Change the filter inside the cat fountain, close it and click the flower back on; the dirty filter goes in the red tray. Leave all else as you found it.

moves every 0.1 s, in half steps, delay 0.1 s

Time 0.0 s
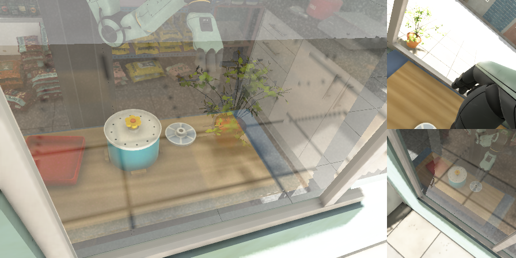C543 R524602419500600500529500404115t519487648i527625649m505626650r484626645e449600469

hold
Rm500498500
Ri497500500m500477498r500488501
Ri495500500m501448482r500451492
Ri493500499m502436455r502430465
Rm502454450r503441438
Rm502480465r504473445
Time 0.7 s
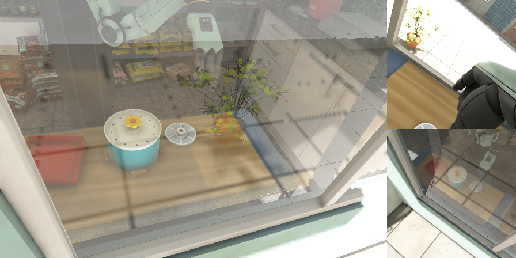C543 R524602419500600500529500404083t519487647i520622650m507557609r486554610e449600469

Rm501496486
Rm500498492r500500491
Ri500501500m500500494
R496500498500498500500t500503501i500497500
R493500496497494501500t500507501i500494500
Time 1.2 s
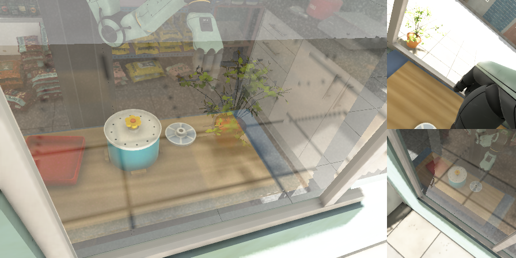C543 R524602419500600500529500404080t520487648i520620650m508553590r487548580e449600469

R486502493494488504500t500510501i500491500
R477504488493482505500t500511500i500490500
R470504483490476506500t500510500i500490500
R467504481487472507500t500510500i500490500
R465506480485470508500t500511500i500495500
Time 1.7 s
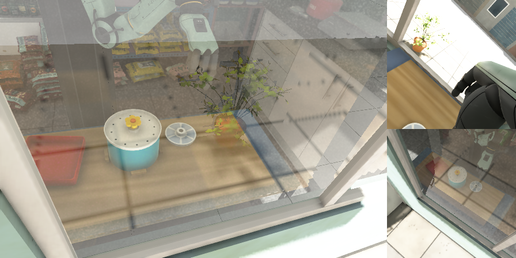C543 R517603415495600491547494412056t520504649i520604650m508553590r487548580e442603470

R463506480485470508500t500505500i500495500
R462506481487470509500t500504500
R462506481487470509500t500499500i500499500
R463508480487470507500t500509500i500492500m500500498r500500498
R463508480486470506500t500501500i500499500m500499500r499500500
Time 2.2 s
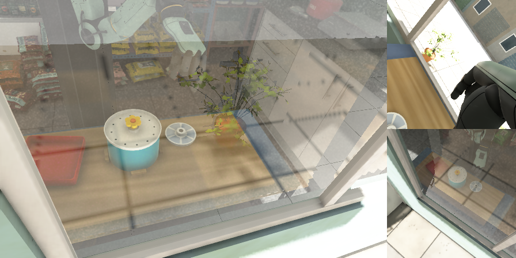C543 R507605409492597476571489431045t520511649i520598650m508553589r487549579e429607472

R462506481485470508500t500502500i500498500r500500501
R462508481487470509500i500504500m500500501r500500501
R463508480487470507500
R461510479487470507500
R461510479485470508500
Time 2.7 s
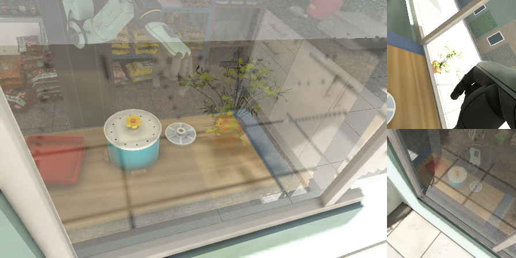C543 R497607403495592462589487456044t520513649i520599650m508552590r487548580e418609476

R462510481485470508500
R462510481487470509500
R461512479487470509500
R461512479487470509500
R461514480487470509500
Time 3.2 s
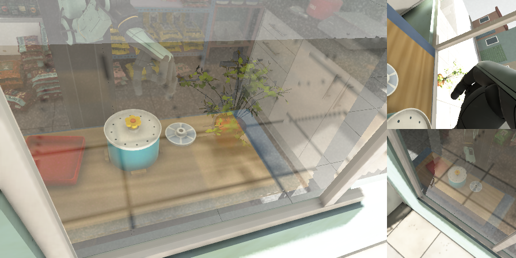C543 R486609396501586449599491486044t520513649i520599650m508553590r487548580e411610480

R461516480487470509500
R460516478487470509500
R463518480487472507500
R469522482489476508500
R478524487492482507500
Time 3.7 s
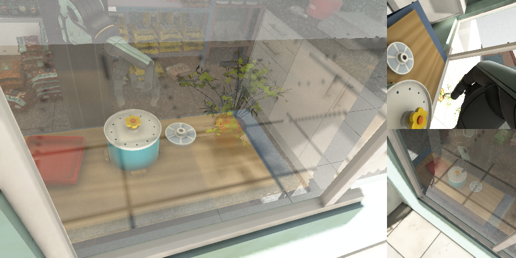C543 R476614391510579440599498514044t520513649i520599650m508553590r487548580e408610482

R486524493496490504500
R495516497
R498506499
R500500500500500500500
hold
R500500500t500501500
R500508500t500504500i500496500
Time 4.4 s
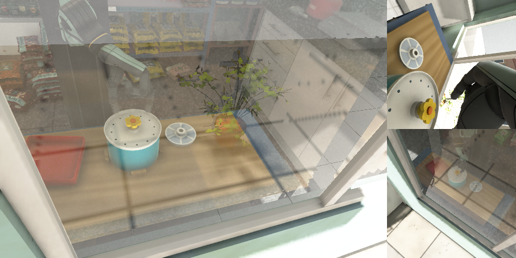C543 R475617390512578439598500519044t520513649i520599650m508553590r487548580e407610484

R502520501t500505500i500495500
R504534502t500505500
R501548503t500504500i500495500
R499544502t500504500i500495500
R500532500t500504500i500495500
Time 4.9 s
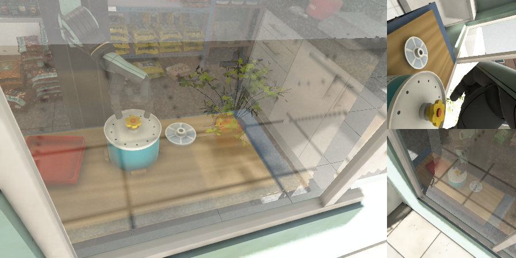C543 R475626390512578439598500519034t520519649i520593650m508553590r487548580e406610488

R500518500t500504500i500495500
Rt500504500i500495500
Rt500504500i500495500
Rt500504500i500495500
Rt500505500i500498500
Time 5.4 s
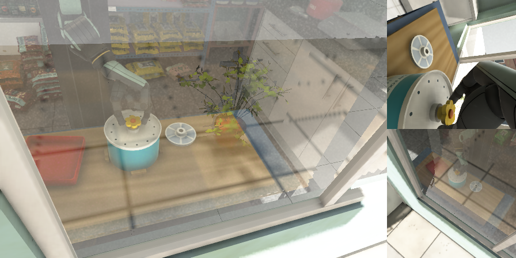C543 R475629390512578439598500519025t520525649i520586650m508553590r487548580e405610488

Rt500504499i500495499
Rt501510498i501488498m500500497r500500497
Rt501516496i502482496m500500496r500500496
Rt501517496i502482495
Rt501519496i503481495m500500496r500500497
Rm500500496r500500497
R499496502m500500496r500500497
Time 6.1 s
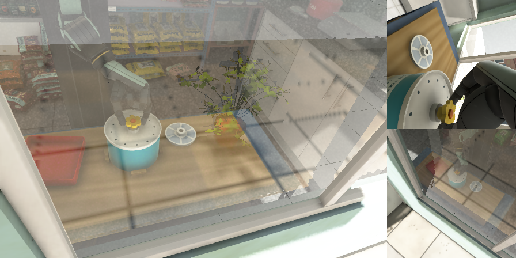C543 R475629390512578439598500519022t520527649i520584650m508553583r487549575e405610488

R499490502m500500496r500501497
R500486500m500500496r500501497
R500482500
R500486500m500500497r500501497
R500488500
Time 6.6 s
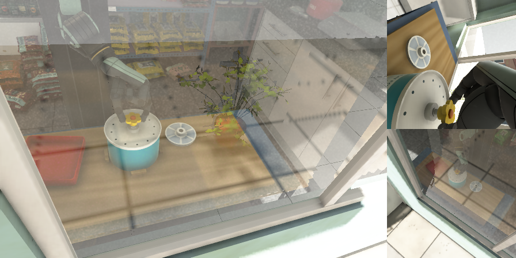C543 R475626390512578439598500519022t519527649i521584650m508553578r487550570e406610487

R500492500m500501498r500501498
R500496500r500501498
hold
hold
R500498500
R505490503
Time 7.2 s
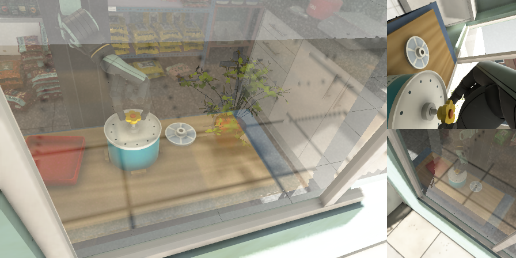C543 R475625390512578439598500519023t519527649i521584650m508554576r486551567e406610487

R515482505500496500500
R540482513500492500500
R566490520500486500500
R586504525500482500500
R596514527500482500500
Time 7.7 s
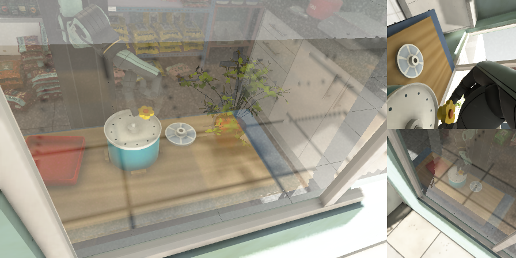C543 R489622394517578440596500528023t519527649i521584650m508554576r486551567e409610481

R597522530501482498500
R595528529501480498500
R593534528501480498500
R593538528499480497500
R591542528499480497500
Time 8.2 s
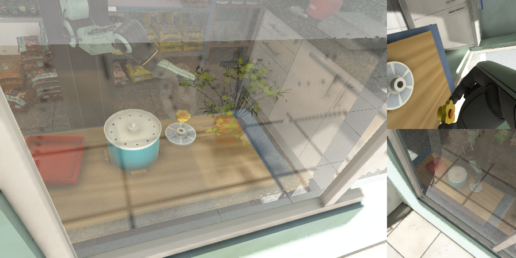C543 R516630402527578444590501544023t519527649i521584650m508554576r486551567e417609474

R590546527501482498500
R585554527501482498500
R580560524501484498500
R570568521501486498500
R558574518501488498500
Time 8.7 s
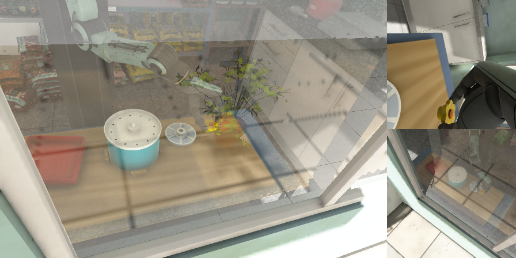C543 R539646409535578449582500557023t519527649i521584650m508554576r486551567e428607469

R535568511501492498500
R513554504
R501538503500498500500
R498522499
Rt503519496
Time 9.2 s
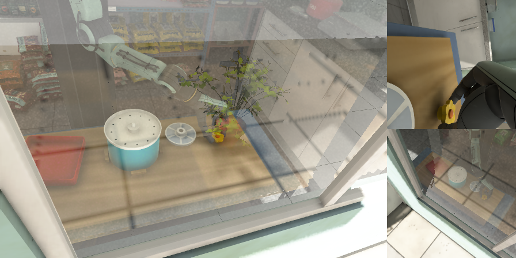C543 R544659411537578450580500560023t519527649i521584650m508554576r486551567e431606467

R500502500
R500502500
hold
Rt501514497i501486497
R500500500t500505499i500495499
Rt500499500i501500500
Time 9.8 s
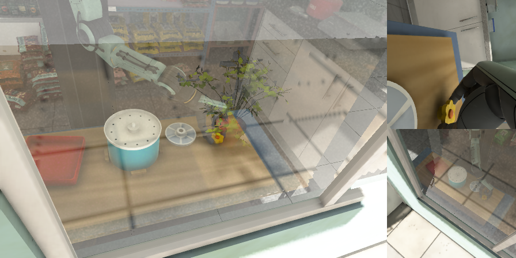C543 R544659411537578450580500560023t520526649i520584650m508554576r486551567e431606467

R500498500i500501500
Ri500501500
R500496500t500499500i500501500
R500492500t500497500i500503500
R500478500t500493500i500507500m500499504r500499504
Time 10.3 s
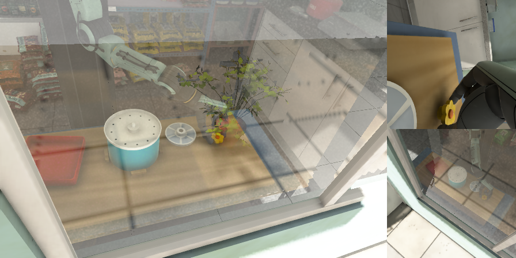C543 R544658411537578450580500560027t520524649i520587650m508554576r486551567e431606467

R498464499t500495500m500499508r500497507
R488448496500502500500m500498509r500497508
R473436491498504499500m500500507r500499507
R452432485498510499500m500500505r500500505
R434436480500514500500m500501504
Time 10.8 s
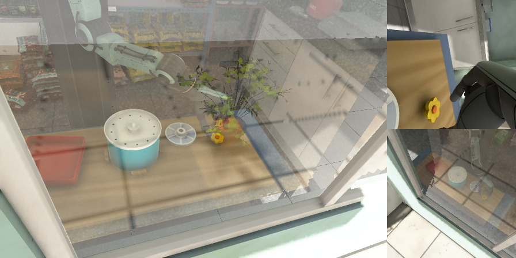C543 R540645409537578449581500559035t519519649i520593650m508552586r487548577e427607469

R424444478500514500500r500500502
R419450475498516499500
R415456473498518499500t500501500
R414462475499518502500
R412466474499518502500
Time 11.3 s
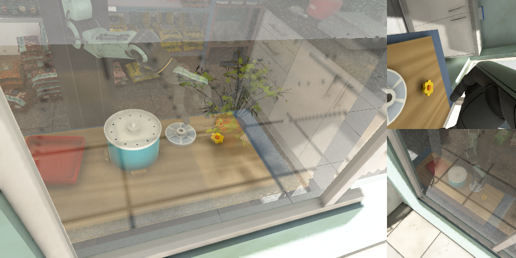C543 R517631403530577444589500546035t520519649i520593650m508553589r487548579e416610475

R411468472497518501500
R410472471497518501500
R407478472497518501500
R407484472497520501500
R410492471498520499500
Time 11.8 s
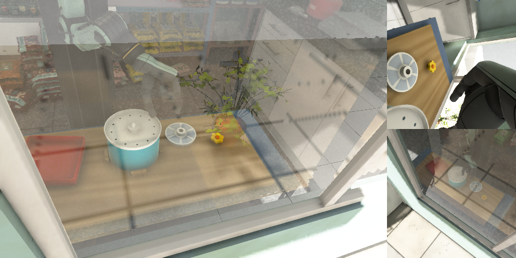C543 R492623395520576438595500531034t520519649i520593650m508553589r487548579e408610483

R419508475500516500500
R436524481499514502500
R463528488
R485526495499504502500i499500500
R496516498
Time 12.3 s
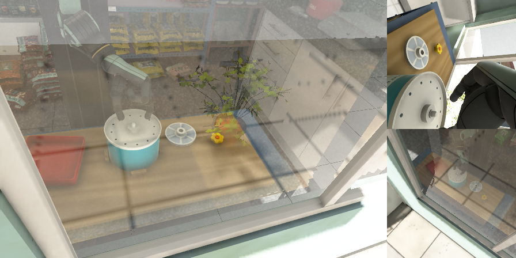C543 R475626390514576436598499520034t520519649i520593650m508553589r487548579e404610490

hold
hold
R500500500
Rt500502500i500498500
R500508500t500505500i500495500
R501516498i500495500
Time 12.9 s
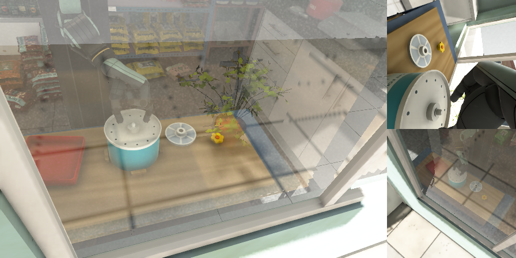C543 R475628390513576436598500519032t520521649i519592650m508553589r487548579e404610490

R500524500t500504500i500494500
R500528500t500504500i501494500
R500524500t500504500i501495500
R500516500t500504500i501495500
Rt500504500i500495500
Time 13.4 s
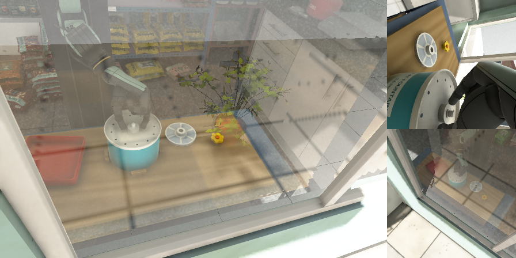C543 R475634390513576436598500519022t519527649i520584650m508553589r487548579e403610492

Rt500504500i500495500
Rt500505500i500494500
Rt500505500i501494500
Rt500501500i501493500
Rt500502499i500497499
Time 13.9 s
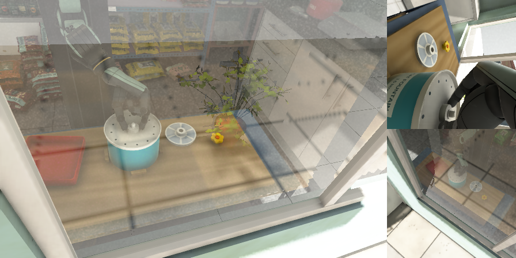C543 R475634390513575436598500519016t519530649i520579651m508553589r487548579e403610492

Rt501507498i501493498m500500499r500500499
Rt501513497i502489496m500500496r500500496
Rt501515497i502486496
Rm500500496r500500496
R500500500m500500496r500500497
R500492500m500500496r500500497
R500480500m500500496r500501497
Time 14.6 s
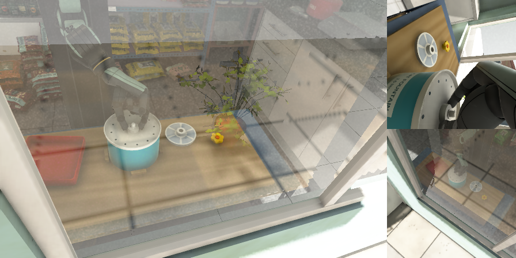C543 R475634390513576436598500519014t519532649i520578650m508553583r487548574e403610492

R500464500t501511497i502488497m500500496r500501497
R501452498t501507498i501492498r500501497
R508446497i501493499m500500497
R522448495500502500500t501509498i501492498m500501497r500501498
R548452488500504500500t501510498i501490498
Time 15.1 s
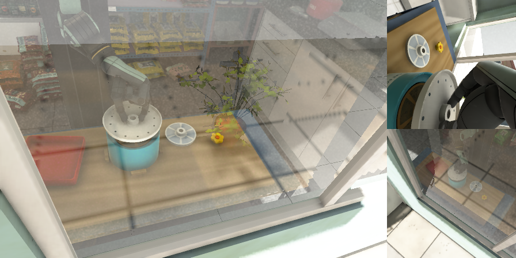C543 R476623390513576436598500519015t519531648i520578650m508553578r487550570e406610487

R572456480500506500500t501511498i501489497r500502498
R589466477500506500500t502513497i502488497
R595482476500506500500t501514497i502487497
R595496476500506500500
R594512477501506498500
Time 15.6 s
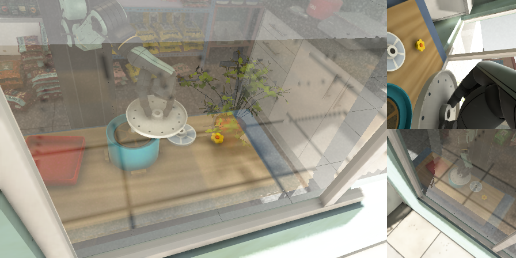C543 R498614384508576435599501513015t519532649i521578650m508554576r486552567e419609471

R588532479499506497500t502514497i502487496
R581548480498506499500
R569566483498504499500
R555580487499504497500
R538590490
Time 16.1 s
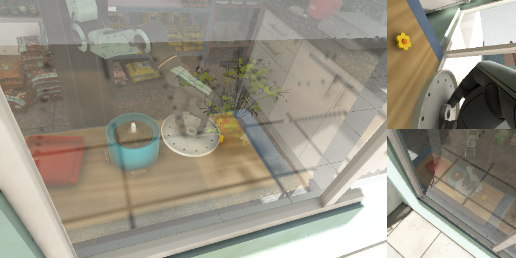C543 R520627378504576435600501507015t519532649i521577650m508554576r486552567e428606465

R526596493
R515596496
R507590499500500500500
R502574501
R500554500
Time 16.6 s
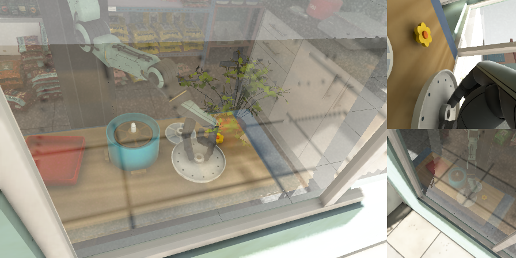C543 R526651377503576435600501506015t520532649i521577650m508554576r486552567e430606465

R497534501
R496520500
R497510501
hold
hold
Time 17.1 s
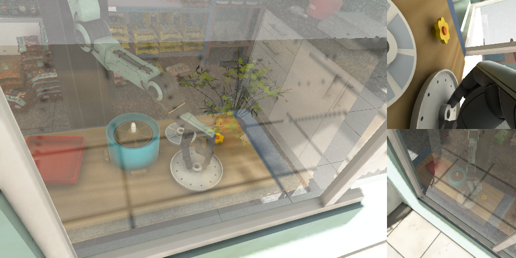C543 R526658377504576435600500506015t520532649i521577650m508554576r486552567e429606465

hold
Rt501511498i501491498
R500500500t500504499i500497499
Rt500499500i500501500
R501498498
R501496498t500499500
R500490500t500499500i500501500
R498476499t500497500i500503500
R497460501t500494500i499508500m500499504r500498503
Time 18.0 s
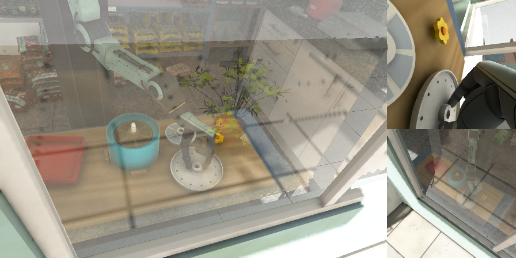C543 R526657377504576435600500506018t520529649i520580650m508554576r486552567e429606465

R490438502t500492500i499510500m500500507r500497507
R481422506t500493500i499509500m500500507r500497508
R464416509500498500500t500496500m500500507r500499507
R445420513500496500500m500499506r500500505
R429428516500496500500m500499505r500500504
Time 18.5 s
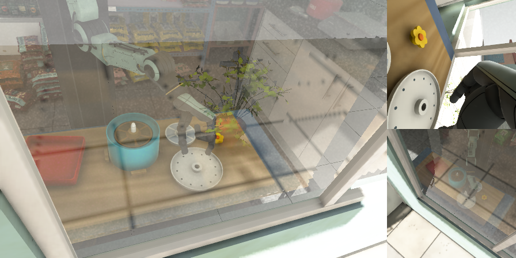C543 R520637378505575435600500508032t519521649i519591650m508553586r487549577e425607468

R420440518500494500500
R412452521502494501500
R408462523502494501500
R403472523502494501500
R402484523501494503500
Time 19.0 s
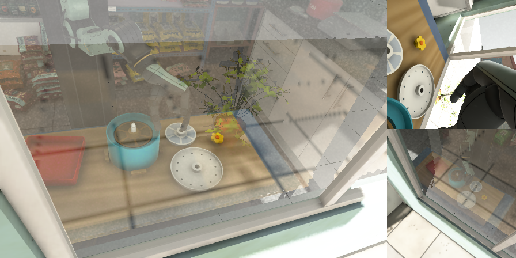C543 R497623384510576435599499514033t519520649i519592650m508552589r487548580e412610477

R403500523499494502500
R412514521499494502500
R437534514502496501500
R467548508502498501500
R487546505
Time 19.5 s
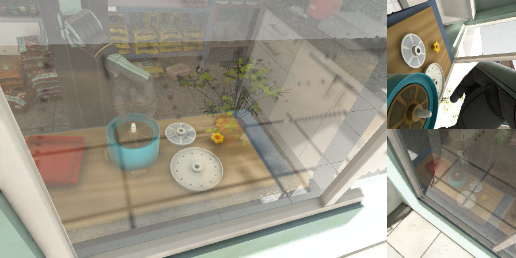C543 R476626390513576436598499520033t519520649i519592650m508552589r487548580e405610490

R496532500
R498516499
hold
hold
hold
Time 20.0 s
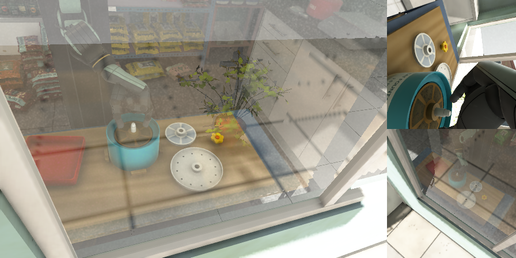C543 R475632390513576436598500520033t519520649i519592650m508552589r487548580e404610491

R500506500t500504500i500496500
R499516502t500506500i500494500
R499524502
R500528500t500505500i501494500
R502524501t500504500i501494500
R502516501t500504500i501494500
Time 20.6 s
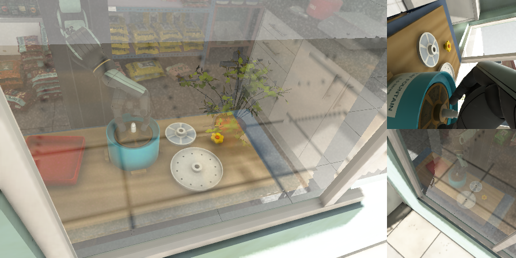C543 R475637390513576436598500519023t520527649i520584650m508552589r487548580e403610493

R499508502t500505500i500494500
Rt500505500i500494500
Rt500505500i501494500
Rt500502499i500498499
Rt500506498i501493498m500500499r500500499
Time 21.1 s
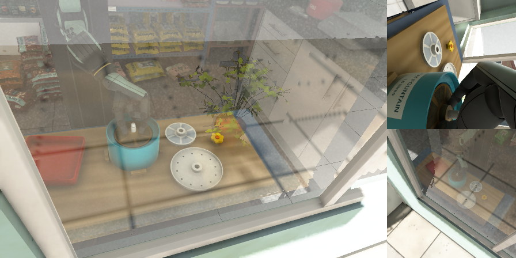C543 R475639390513576436598500520015t520531649i520578651m508552589r487548580e403610493

Rt501511497i502489497m500500496r500500496
Rt501513497i502487496
R500500500m500500496r500500496
Rt501513497m500500496r500500497
Ri502488497m500500496r500500497
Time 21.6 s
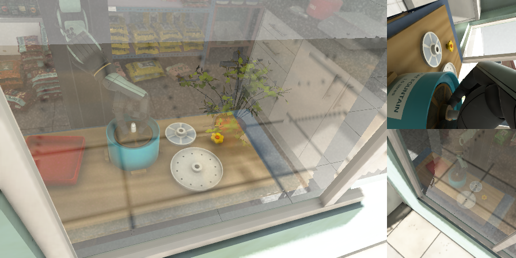C543 R475639390513576436598500520013t520532648i521577650m508553585r487549575e403610493

R500498500m500500496r500501497
R500490500
R500476500m500500496r500501497
R500462500t501509498i501491498r500501497
R500452500t501505499i501495499m500501497r500501497
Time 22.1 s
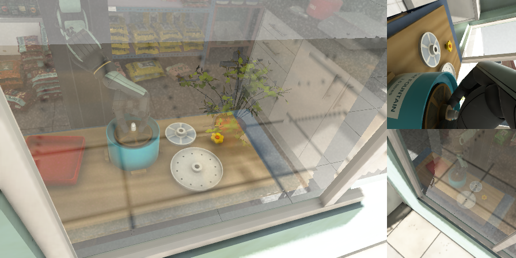C543 R475636390513576436598500520013t519533648i521577650m509553579r487550570e403610492

R500448500t501507499i501493499r500501498
R496450498t501508498i501491498r500501499
R485454495500504500500t501510498i501490497
R470458489500508500500t501511498i501489497
R445472481500514500500t501513497i501488497m500500499
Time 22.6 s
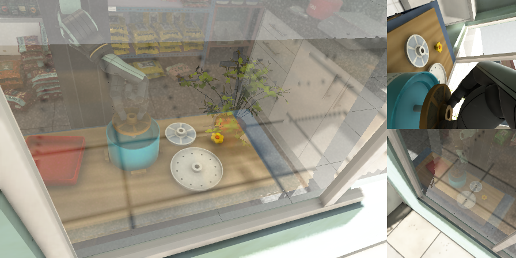C543 R473622389512576436598500518014t520532649i521577650m509554576r487551568e405610489

R420488476500520500500
R409504472500522500500
R407514472499524502500i502488496
R408524470501524503500
R410530471501524503500
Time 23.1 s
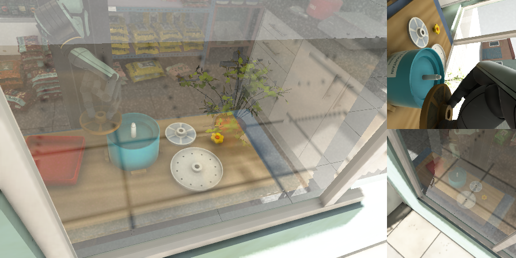C543 R450621382500576435600499499013t519532649i521576650m509554576r487551568e406610493

R411538472499524502500
R413544472499522502500
R419554475499520502500
R427560477499520502500
R442566482499516502500
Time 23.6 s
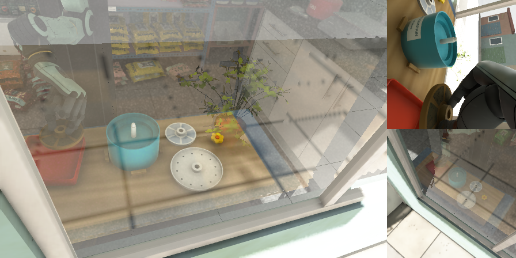C543 R426634375487576436598499479013t519532649i521576650m509554576r487551568e408610496

R461566489499512502500
R480552495
R494534499
R499516502
Rt502511498i501490498r500501499
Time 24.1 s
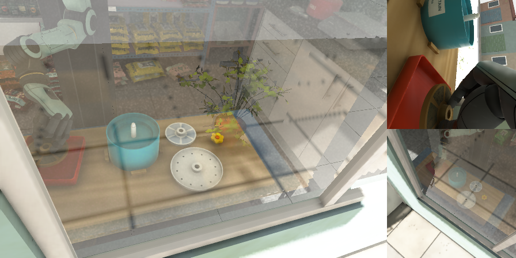C543 R418647373482576437596500472013t519532649i521576650m509554576r487551568e409609498

Rt502507499i501494499
Rt501506499i500495499m500500501r500500501
R500502500m500500502r500499502
R500512500
R500524500m500500502
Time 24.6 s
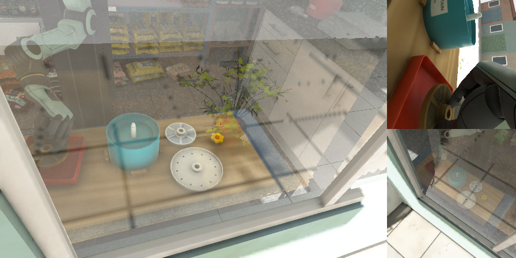C543 R418647373482576437596500472014t520532649i520577650m509554577r487551569e409609498

R500534500i501494498
R500540500t500508498i501492498
R500534500t500509498i501491498m500500499r500500499
R500520500t501511498i502490498m500500498
R500508500t501512497i502488497
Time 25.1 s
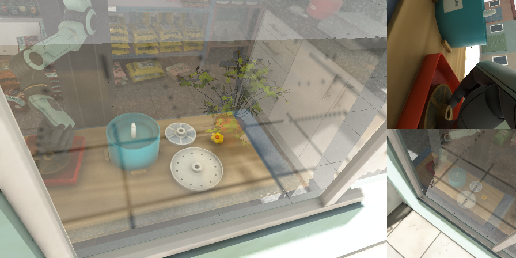C543 R418656372482576437596500472014t520532649i521577650m509553578r487551569e409609498

Rt502513497i502487497
Rt501513497r500501499
hold
Rt501510498i501491498
Rt500503499i500497499r500499500
R500500500t500499500i500501500r500499501
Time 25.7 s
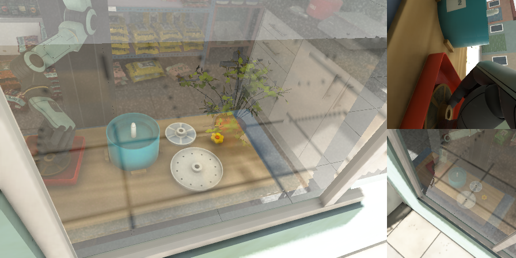C543 R418657373482576437596500472014t520532649i520577650m509553576r487551567e409609498

hold
R500498500t500499500i500501500
R500496500i500501500
R500490500t501497500i500503500
R500476500t500494500i499507500m500499504r500499503
R502460501t500492500i499509500m500500507r500499506
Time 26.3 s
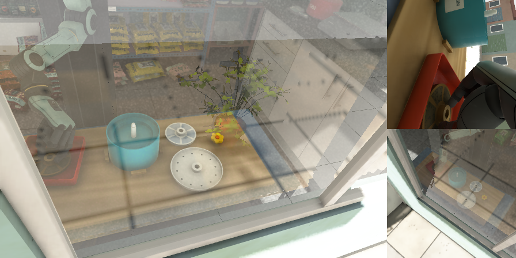C543 R418654373482576437596500472020t520528649i520582651m509553577r487551569e409609498

R513440506500496500500t499491500i499510500m499500507r500497508
R526422511500494500500t500495500m499500507r500499507
R544420520500490500500m499499506r500499505
R558426527500484500500m500499504r500500503
R569434532500480500500m500500503
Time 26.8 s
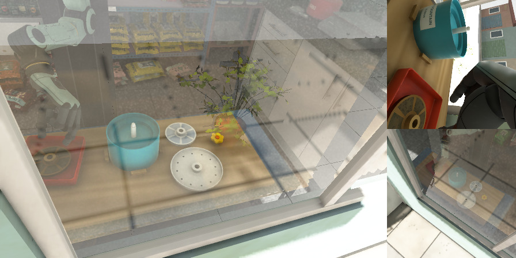C543 R427635377487575436598500480032t520520649i519592651m508552588r487548579e408609499

R575444533500480500500
R581452536501478498500
R584456537501478498500
R586462538501478498500
R588468539501476498500
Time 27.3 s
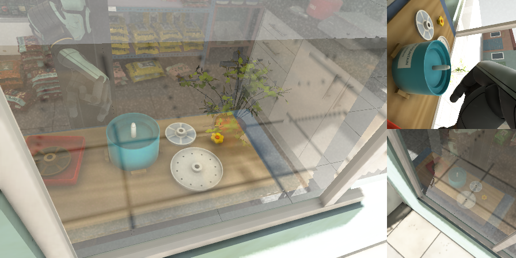C543 R450621387499576435600501499033t520520649i519592651m508552589r487548579e404609498

R588476539499474497500
R591482541499474497500
R592488539501474498500
R592494539501474498500
R592504539501474498500
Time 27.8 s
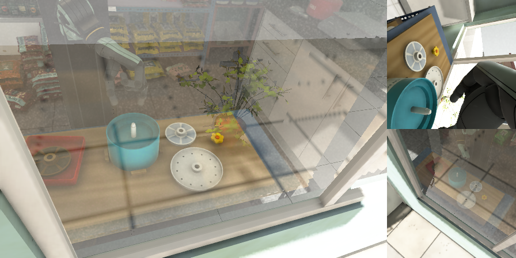C543 R475616398514575436597500522033t520520649i519592651m508552589r487548579e403610492

R593512542501474498500
R591522541501476498500
R586534538501476498500
R580550533501478498500
R573564529501480498500
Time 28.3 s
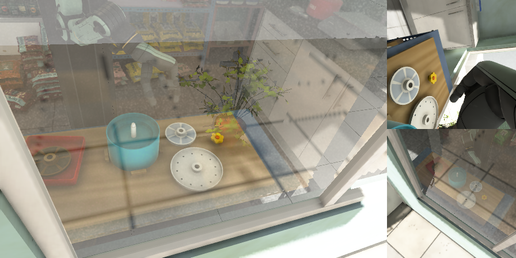C543 R500624409528575440590501543033t520520649i519592651m508552589r487548579e406610486

R559580525499482497500
R546588520499486497500
R527588513501492498500
R514580507501496498500
R505560503
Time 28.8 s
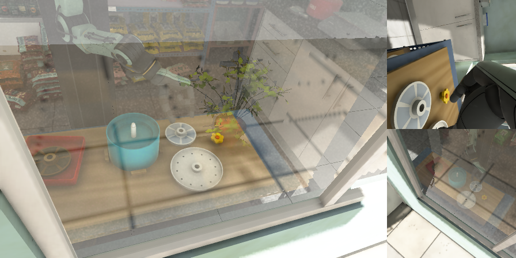C543 R511646414534575444586500552033t520520649i519592651m508552589r487548579e406610486

R502538501500498500500
R500518500
hold
hold
hold
R499508502t500504500i500495500
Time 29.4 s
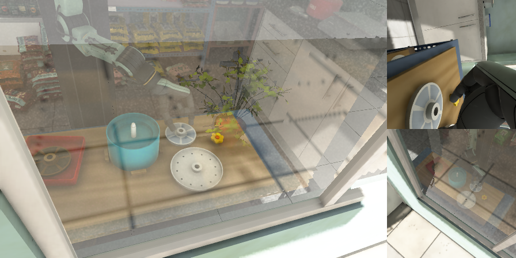C543 R512651414534575444585500552033t520520649i519592651m508552589r487548579e406610486

R499516502t500506500i500493500
R499524502i500493500
R500528500t500505500i501492500
R500526500t500504500i501492500
R500516500t500504500i501492500
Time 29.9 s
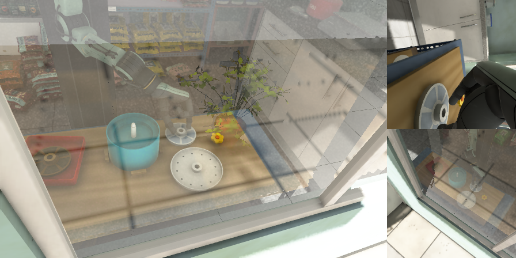C543 R511657414534575444585500552022t520527649i520583651m508552589r487548579e405610486

Rt500505500i501492500
Rt500505500i501492500
R500502500t499500499i500494499
Rt500506499i501493498m500500499
Rt501511497i502489496m500500497r500500497
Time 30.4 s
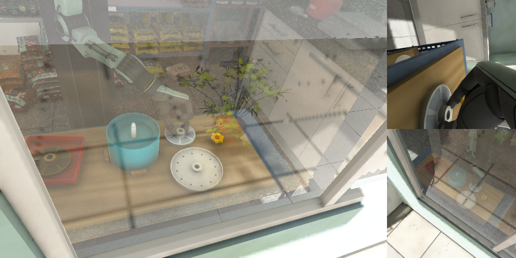C543 R511658414535575444585500552016t520528649i521575651m508552589r487548579e405610486

Rt501516497i502487496m500500496r500500496
Rm500500496
Rm500500496r500500497
Rm500500496r500500497
Rm500500496r500500497
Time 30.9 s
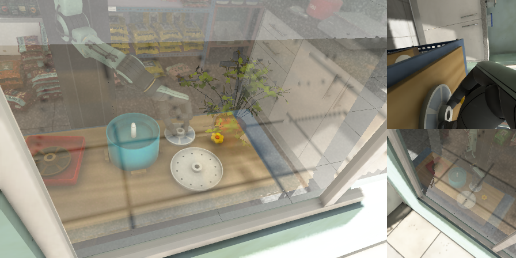C543 R511658414535575444585500552014t520530649i521575650m508553584r487548575e405610486

R500500500m500500496r500501497
R500490500m500500496r500501497
R500476500t501512497i502489496m500500497r500501497
R500454500t500507498i501492498m500501497r500501497
R498434499t500506498i501494498r500501498
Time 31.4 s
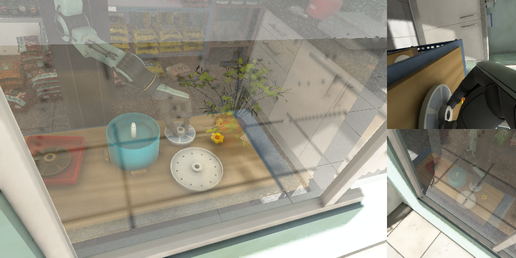C543 R511654415534575444585500552014t520531649i521575650m508553578r487550570e405610486

R496416496500502500500t500506499m500501500r500501500
R493404492t500507499i501492498m500500501
R489402490500504500500t500508499i501491498
R484404488500506500500t501510498i502490497m500500499r500501499
R475406483500508500500t501511498i502489497
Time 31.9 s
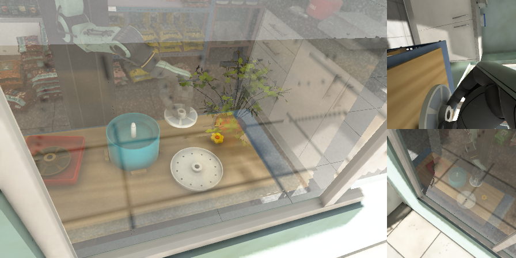C543 R509630413533575443586500550015t520530649i521576650m508554577r487551569e408610484

R467412477500510500500t501512497i502487496
R454424466500514500500t501514497i502487496
R441440457499518502500r500500499
R431468450499520502500
R426494447500522500500t501513497
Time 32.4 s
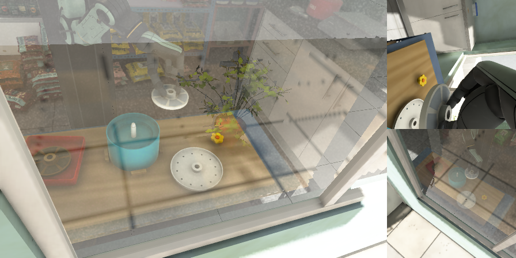C543 R496609404526575439592500539014t520531649i521575650m508554576r487552568e410610480

R426520447500522500500
R431540450499522502500
R444554461499518502500
R459554471499514502500
R477544484499508502500
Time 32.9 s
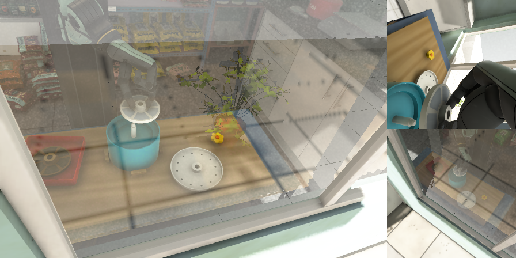C543 R478618392515575436597500522014t520531648i521575650m508554576r487552567e406610487

R489528495
R496514498500502500500t501511498i501488497m500500499
R500504500t501507499i500492498
Rt501506499i500494499m500500501r500500501
Rm500500502r500499502
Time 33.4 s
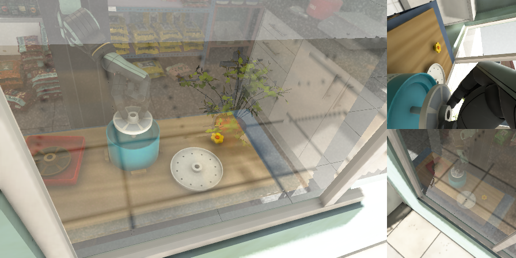C543 R476624390513575436598500519015t520530649i521576650m508554575r487552567e405610489

R500500500
R501506498t500506499i501493498m500500502
R501510498
R500514500
R500518500
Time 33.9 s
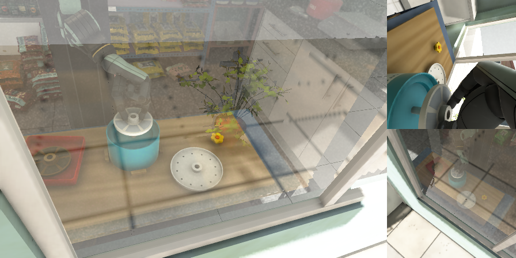C543 R476625390513575435598500519015t520530649i521576651m508554578r487551569e405610489

R500518500
R500520500
R499528502
R500532500
R500536500
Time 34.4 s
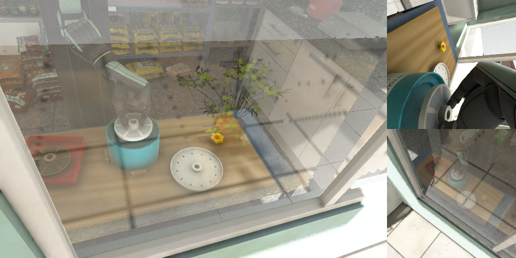C543 R476632390513575436598500519015t520530649i521576650m508554578r487551569e404610491

R500534500
R500528500
R500518500
R499510502
hold
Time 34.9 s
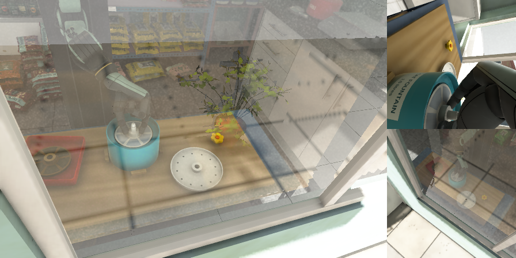C543 R476639390513575435598500519015t520530649i521576650m508554578r487551569e403610493

R500502500t500508498i501492498
Rt500509498i501491498m500500499
Rt500507498i501492498
Rt500502500i500497500
R500500500t500499500i500501500m500500501
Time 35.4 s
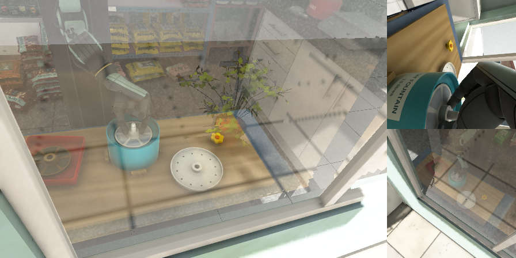C543 R476639390513575435598500519017t520529649i520577651m508554578r487551569e403610493

Rt500499500
Rt500499500i500501499
R500496500t500499500i500501500
R500490500t500497500i500503500
R500476500t500494500i499508500m500500502r500499503
R500460500t500491500i499511499m500498505r500499506
R501446498t500490500i499512499m500500504r500498507
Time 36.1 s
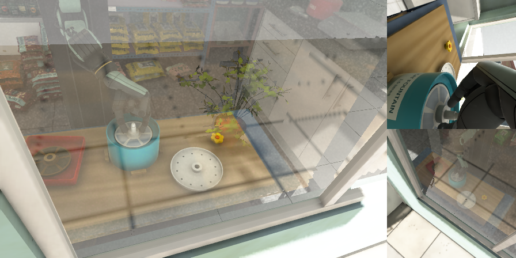C543 R476635390513575435598500519024t520525649i520583650m508553580r487550571e403610492

R506440496m500500507r500499506
R529448492t500498500m500500506r500499505
R554462486498502499500t500501500m500500505
R580482479498504499500t500502500
R596500474498506499500m500500501
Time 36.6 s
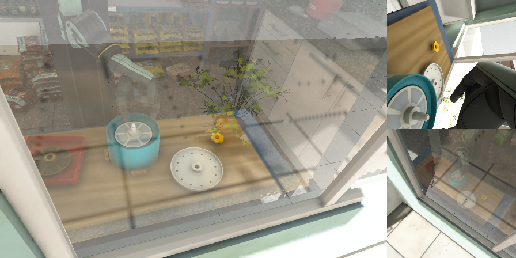C543 R484622388512575435598500518035t520518649i519592650m508553588r487548579e409610482

R600516474498506499500
R599528476498504499500
R594538477498504499500
R588548479498504499500
R581562480
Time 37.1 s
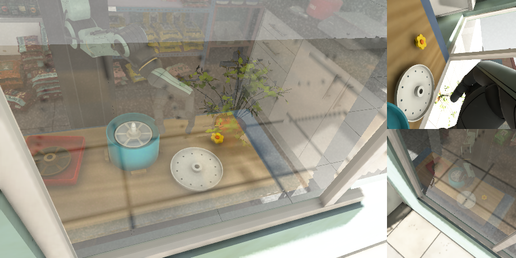C543 R511629381508574433599501513035t520519649i519593650m508553589r487548579e421608470

R572572482498502499500
R551578487
R533576492499500497500
R513558495
R503538499
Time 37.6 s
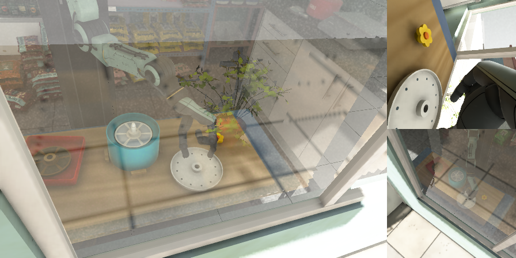C543 R526648377507574433599501511035t520519649i519593650m508553589r487548580e428606465

R497520501
hold
hold
hold
R498508499t500503500i500497500
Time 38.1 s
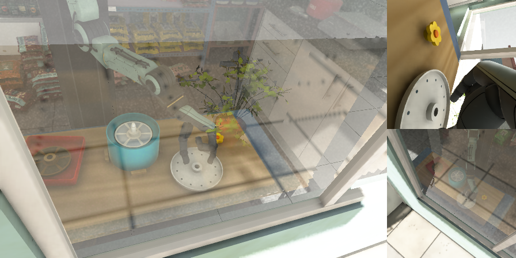C543 R526651377507573433599500511035t520519649i519593650m508553589r487548580e428606466

R498516499t500505500i500496500
R500524500i500496500
R500530500t500504500i500496500
R500526500t500504500i500496500
R500516500
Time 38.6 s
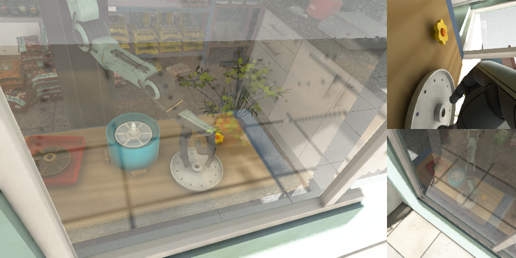C543 R526657377507574433599500511027t520524649i520588650m508553589r487548580e428606465

Rt499504500i500496500
Rt500504500
R500502500t500504500i500497500
Rt501505500i501496500
Rt501505500
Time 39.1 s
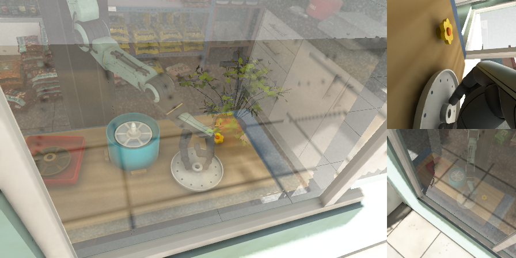C543 R526658377507573432599500511020t519529649i520584650m508553589r487548580e428606465

Rt501505500i501496500
Rt501500500i500496500
Ri500496500
Rt501502500i500499500
Rt501508498i501496499m500500499r500500499
R498500499t501513497i501492498m500500496r500500497
R500492500t502515497i502488497r500500496
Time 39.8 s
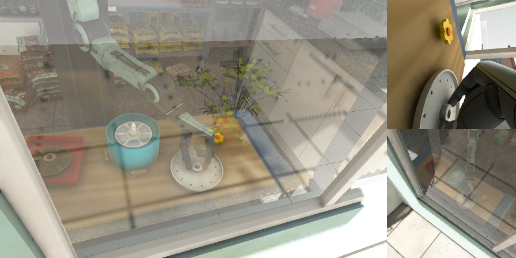C543 R526658377508573432599500511015t519533649i520581650m508553589r487548579e428606465

R500478500t501511498i502490498m500500496
R498452499t500506499i501494499m500500496r500500497
R496430500t500504499i500495499m500500496r500500497
R490412502t500506498i500493498m500500496r500500497
R482406505t501508498i501492498m500500496r500501497
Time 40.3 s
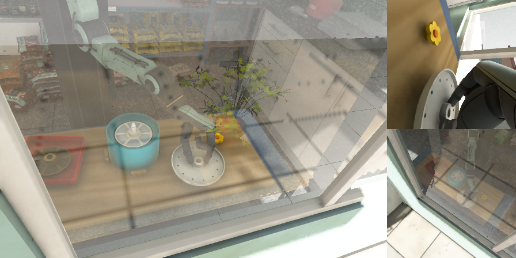C543 R525646377508573433599500511014t519533649i520581650m508553582r487548573e427607466

R472404506500500500500t501510498i501491498m500500496r500501497
R463408511500498500500t501511498i502490498r500501497
R451416514t501512497i502489497m500501498r500501497
R437426515499498502500t501512497i502488497m500501498
R426440519500496500500i501488497r500502498
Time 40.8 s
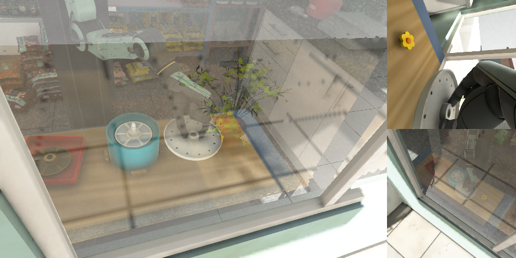C543 R515622380509573432599500513014t519534649i521580650m508553577r487550569e423608468

R416454521500496500500
R408472523501496503500
R404488526501496503500
R403506525500496500500
R408522523500496500500
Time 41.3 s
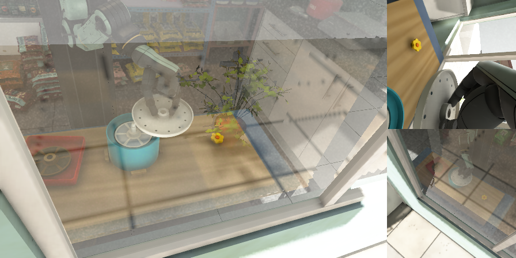C543 R491613386512573433598500517014t519534649i520580650m508554576r487552567e410610479

R423538520
R443546516501498503500
R467542508
R487530503
R497516501
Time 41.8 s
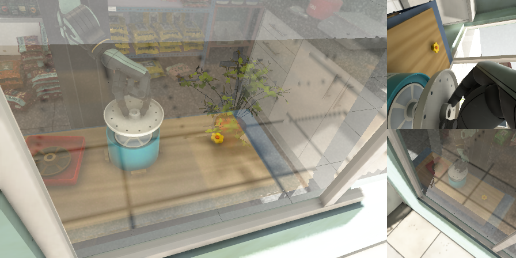C543 R475623390514573433598500520014t519534649i520580650m508554576r487552567e404610491

hold
hold
hold
R501504498
R499510497
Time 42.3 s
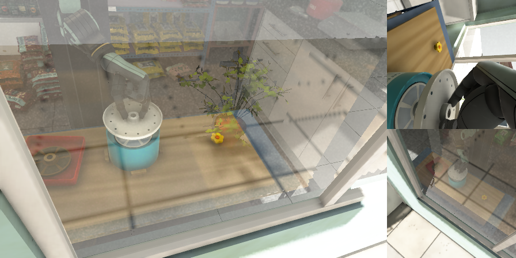C543 R475624391513573433598500520014t519534649i520580650m508554576r487552567e404610491

R499514497
R500516500
R500518500
R500520500
R500524500
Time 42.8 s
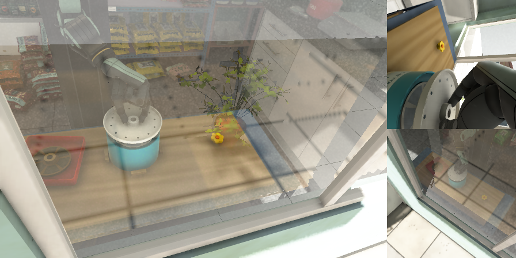C543 R475629390513573433598500520014t519534649i520580650m508554576r487552567e403610492

R499528502
R499524502
R500518500
R500508500
hold
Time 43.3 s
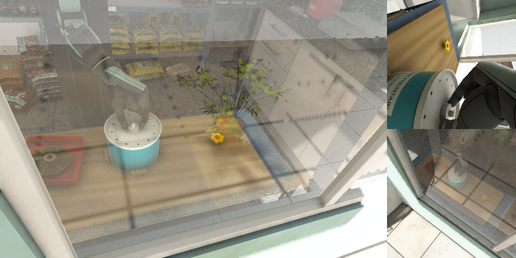C543 R475635390513573433598500520014t519534649i520580650m508554576r487552567e403610494

hold
Rt500509498i501491498
R500500500t500503499i500497499
Rt500499500i500501500
hold
R500496500i500501500
R500490500t500499500i500501500
R501476498t500497500i499503500
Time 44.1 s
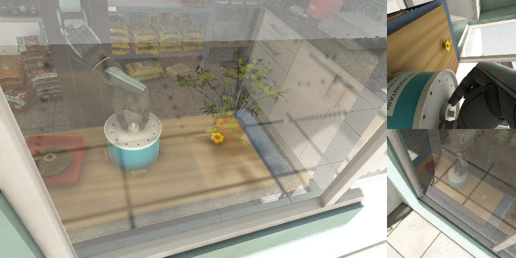C543 R475634390513573433598500520017t519532649i520582650m508554576r487552567e403610494

R500464500t500491500i499507500m500499504r500499503
R507454504500498500500t500489500i499510500m500499507r500499506
R521450506500496500500t501489500i500511500m500500507r500499506
R549464513500490500500t500489500i500511500m499500507r500499507
R574484521502486501500t500492500m499500507r500499506
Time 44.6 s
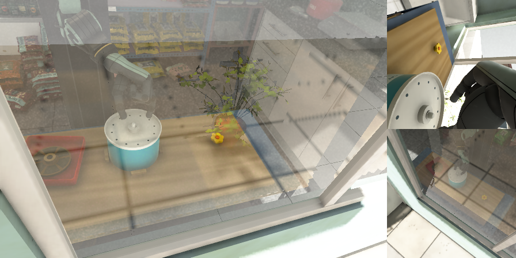C543 R480623392516573434597500523037t519518649i519596650m508553584r487550574e405610488

R588500526502484501500r500498505
R594512527503482499500i500501500m500500503r500499503
R594520527503482499500
R593526528503480499500
R591530528503480499500
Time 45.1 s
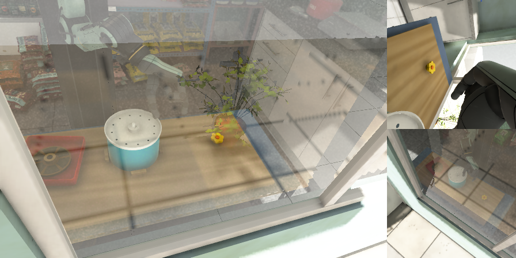C543 R506626399525575439592501539044t519513649i519599650m508553589r487549580e412610479

R590534527503482499500
R590538527501482498500
R588542526501482498500
R585546527503482499500
R580550524503482499500
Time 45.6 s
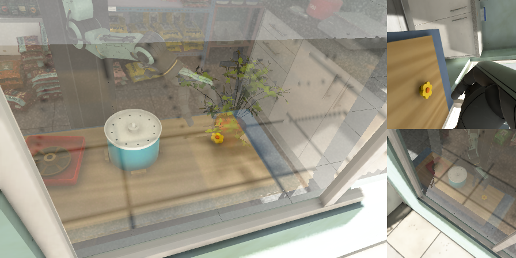C543 R531637407534576444585501553044t519513649i519599650m508553589r487549580e423608472

R569552519503486499500
R555552516501490498500
R531542509501492498500
R509530504
R500516500
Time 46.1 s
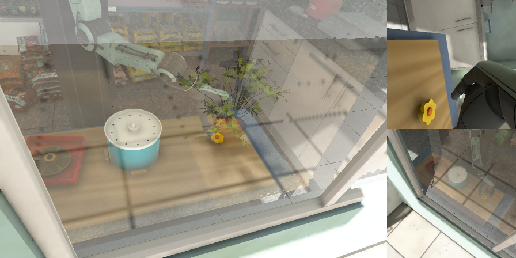C543 R544649411539576449580500561044t519513649i519599650m508553589r487549580e430607468

R498506499500500500500
hold
hold
R500508500t500502500i500498500
R501518498t500505500i500495500
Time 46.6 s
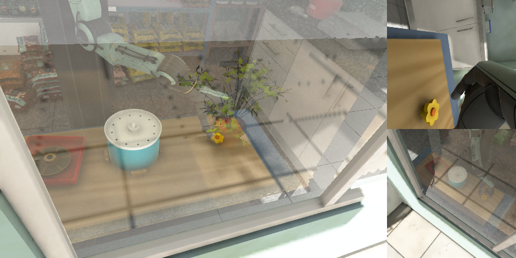C543 R544650411539576448580500561043t519513649i519599650m508553589r487549580e430607468

R499528497t500505500i500495500
R498534499t500505500i500495500
R499530502t500504500i500495500
R500518500t500504500i500495500
R500508500t500504500i500495500
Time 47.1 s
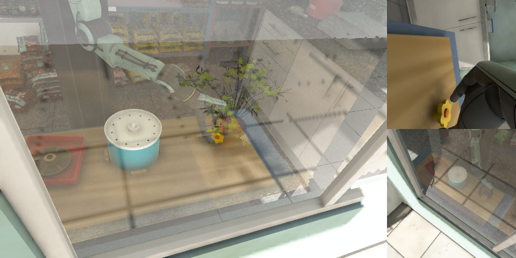C543 R544658410539576449580500561032t519520649i519591650m508553589r487549580e430607468

Rt500504500i500495500
Rt500504500i500495500
Rt500504500i500495500
Rt500504500i500495500
Rt501500500i500499500
Rt501507499i501494499m500500499r500500499
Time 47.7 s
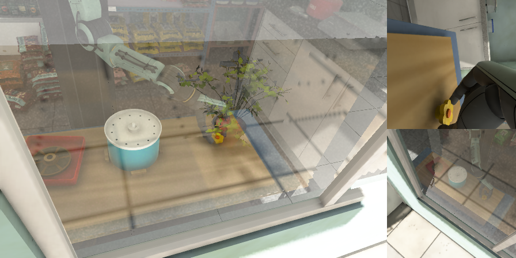C543 R544658410539576449580500561025t519525649i520586650m508552589r487549580e430606468

Rt501514497i502487497m500500496r500500496
Rt501518496i502483496
Rm500500496r500500496
R500498500t501518496i502482496m500500496r500500497
R500488500m500500496r500500497
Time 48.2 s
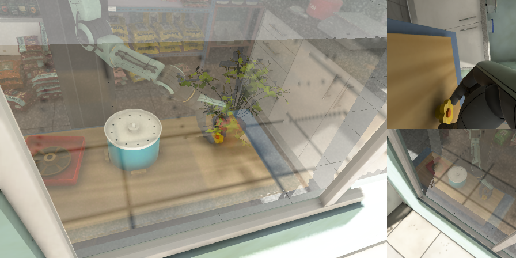C543 R544658410539576449580500561022t519527648i520584650m508553583r487549574e430607468

R498476499m500500496r500500497
R490456497500502500500m500500496r500501497
R479436494500504500500
R459428488500508500500t502518496m500501497r500501497
R441430484500512500500
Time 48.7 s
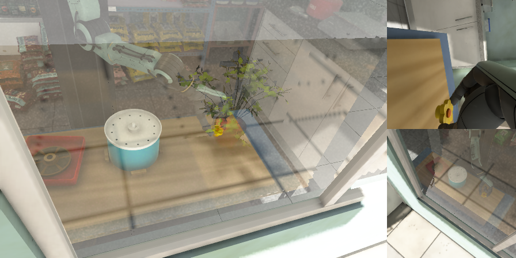C543 R539644409538576447581500558022t519527648i520584650m508553578r487550570e426607470

R428436478500514500500
R421444474500516500500m500501499r500501498
R417452474499516502500
R414458475499518502500
R412464474500518500500
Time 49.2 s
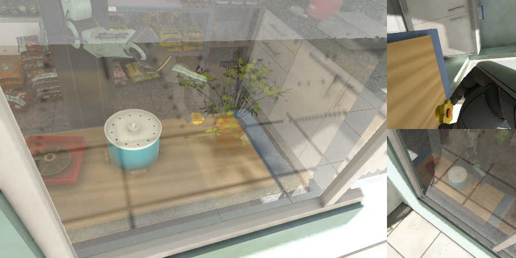C543 R517629403530576442589500546023t519527648i520584650m508554576r487551567e416610475

R410468471502518501500
R408472470501518503500
R409476472499518502500
R407480472499520502500
R407486472499520502500
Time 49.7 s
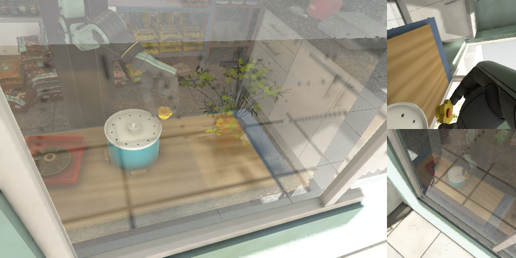C543 R491621395520576438595499530023t519527648i520584650m508554576r487551567e409610482

R415496473499518502500
R429506476499514502500
R455516487499510502500
R479518494
hold
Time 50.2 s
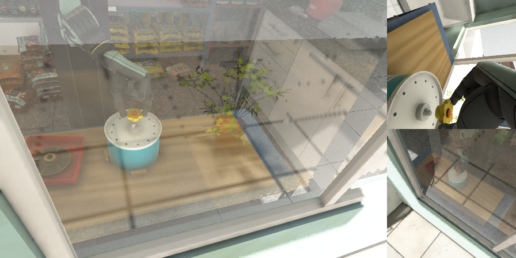C543 R475623390513576436598500520023t519527648i520584650m508554576r487551567e405610488

R498504499
hold
hold
R500506500t502521495i503479495r500501500
R502512501t503529492i504472491
R502514501t504530492i505471491
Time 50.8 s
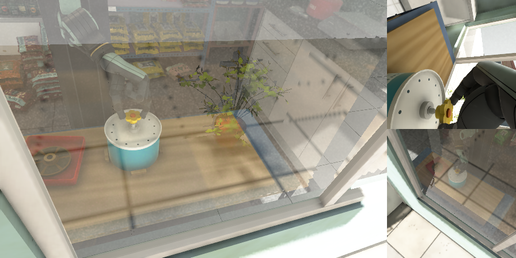C543 R475624390513576436598500520023t519527648i520584650m508554576r487551567e405610489

R500514500t504531491i505470490
R500514500i505470491
R500514500
R500514500
R500514500
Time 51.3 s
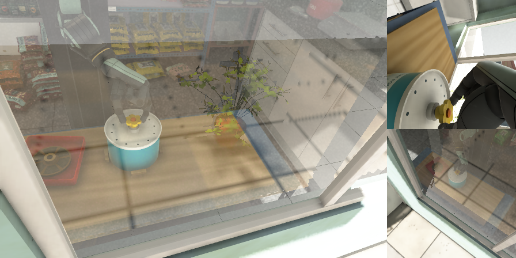C543 R475628390513576436598500520023t519527649i520583650m508554576r487552567e404610490

R499518502
R499522502
R500522500
hold
hold
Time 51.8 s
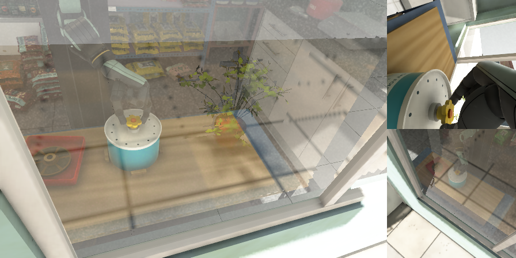C543 R475629390514575435598499520022t516528648i520584650m508554576r487552567e404610491

R498522499t507532490i506468489
R498524499t507533490i506467489
R498526499t508534490
R498526499
R498528499504500504500
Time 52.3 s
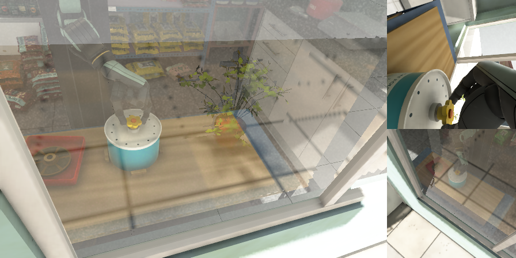C543 R475629390514575435598499520022t514528648i521584650m508554576r487552567e404610491

hold
hold
R498520499
R498514499
R498508499
R498502499
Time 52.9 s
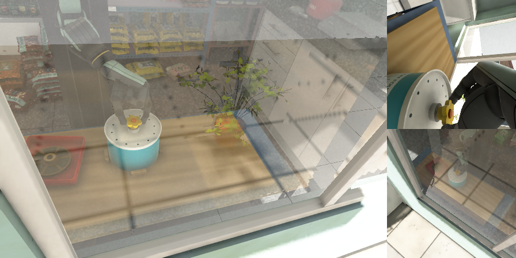C543 R475629390514575436598499519022t515528648i521584650m508554576r487552567e404610491

R498498499
R497494501
hold
Rt504534489
hold
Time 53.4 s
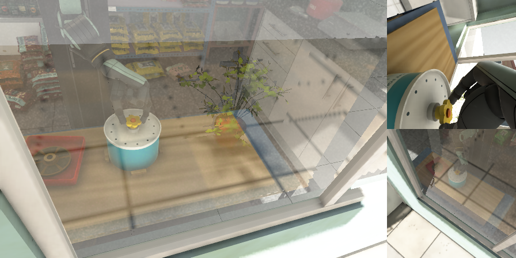C543 R475628390513576437598500520022t517528648i523583650m508554576r487552567e405610490

hold
Rt502518496i501483496
R502500501t501500500i500499500
Rt500499500i500501500
R499498502
Rt500501500i500501500
R500498500t501500500
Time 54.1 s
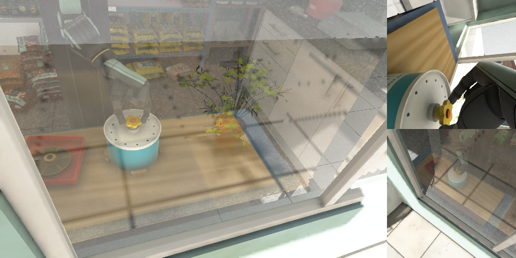C543 R475628390513576437598500520026t517525649i522586650m508554576r487552567e405610490

R500496500t500496500i500504500m500500501r500500501
R500492500t501492500i499509500m500499506r500498506
R500482500t501490500i498511500m500500507r500497508
R499468502t502490500i498511500m500500507r500497508
R498450508t501491500i498510500m500500506r500499506
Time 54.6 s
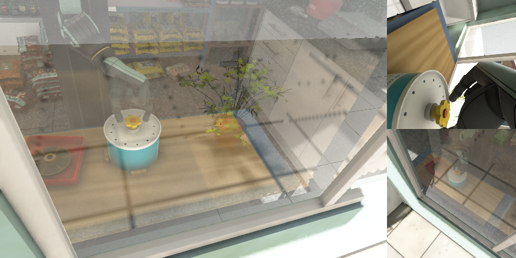C543 R475625390512576436598500520039t518516649i521596650m508554582r487549574e405610488

R497436519t501490500i499510500m500499505r500500504
R493434537t500490500i499511500m500499504r500500503
R489440553t500489500i500511500m500499503
R489450559t500491500i500509500
R489460553i500504500
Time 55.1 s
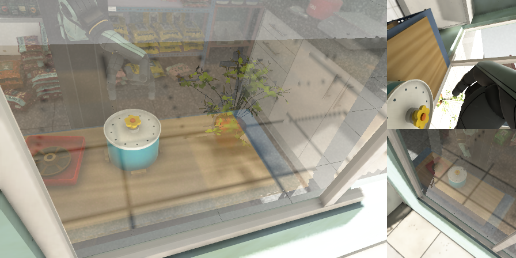C543 R473608399513576436598500520063t519500649i519613650m508553589r487548580e404610490

R492474538
R496486522
R499492511
hold
R500500500
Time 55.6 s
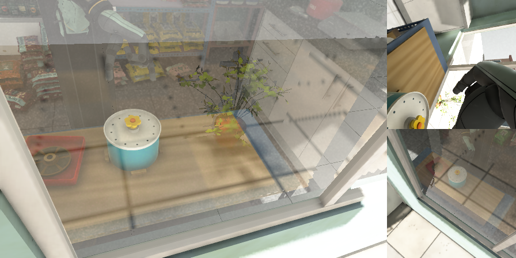C543 R472603407512576436598500520068t519497649i519616651m508552590r487548580e403610492

hold
hold
hold
hold
hold
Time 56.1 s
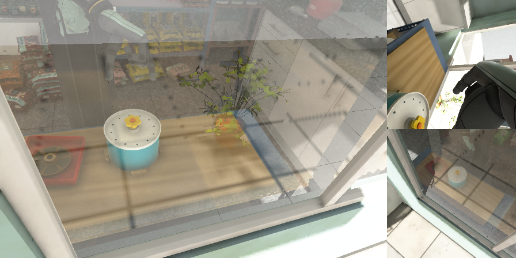C543 R472603407512576437598500520068t519497649i519616651m508552590r487548580e403610492

hold
hold
hold
hold
hold
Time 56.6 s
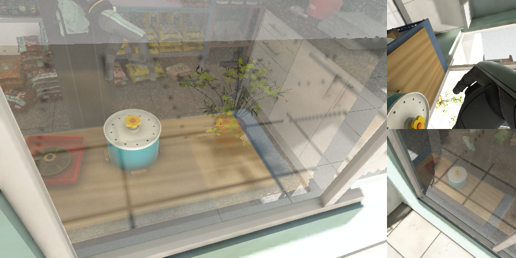C543 R472603407512576437598500520068t519497649i519616651m508552590r487548580e403610492

done
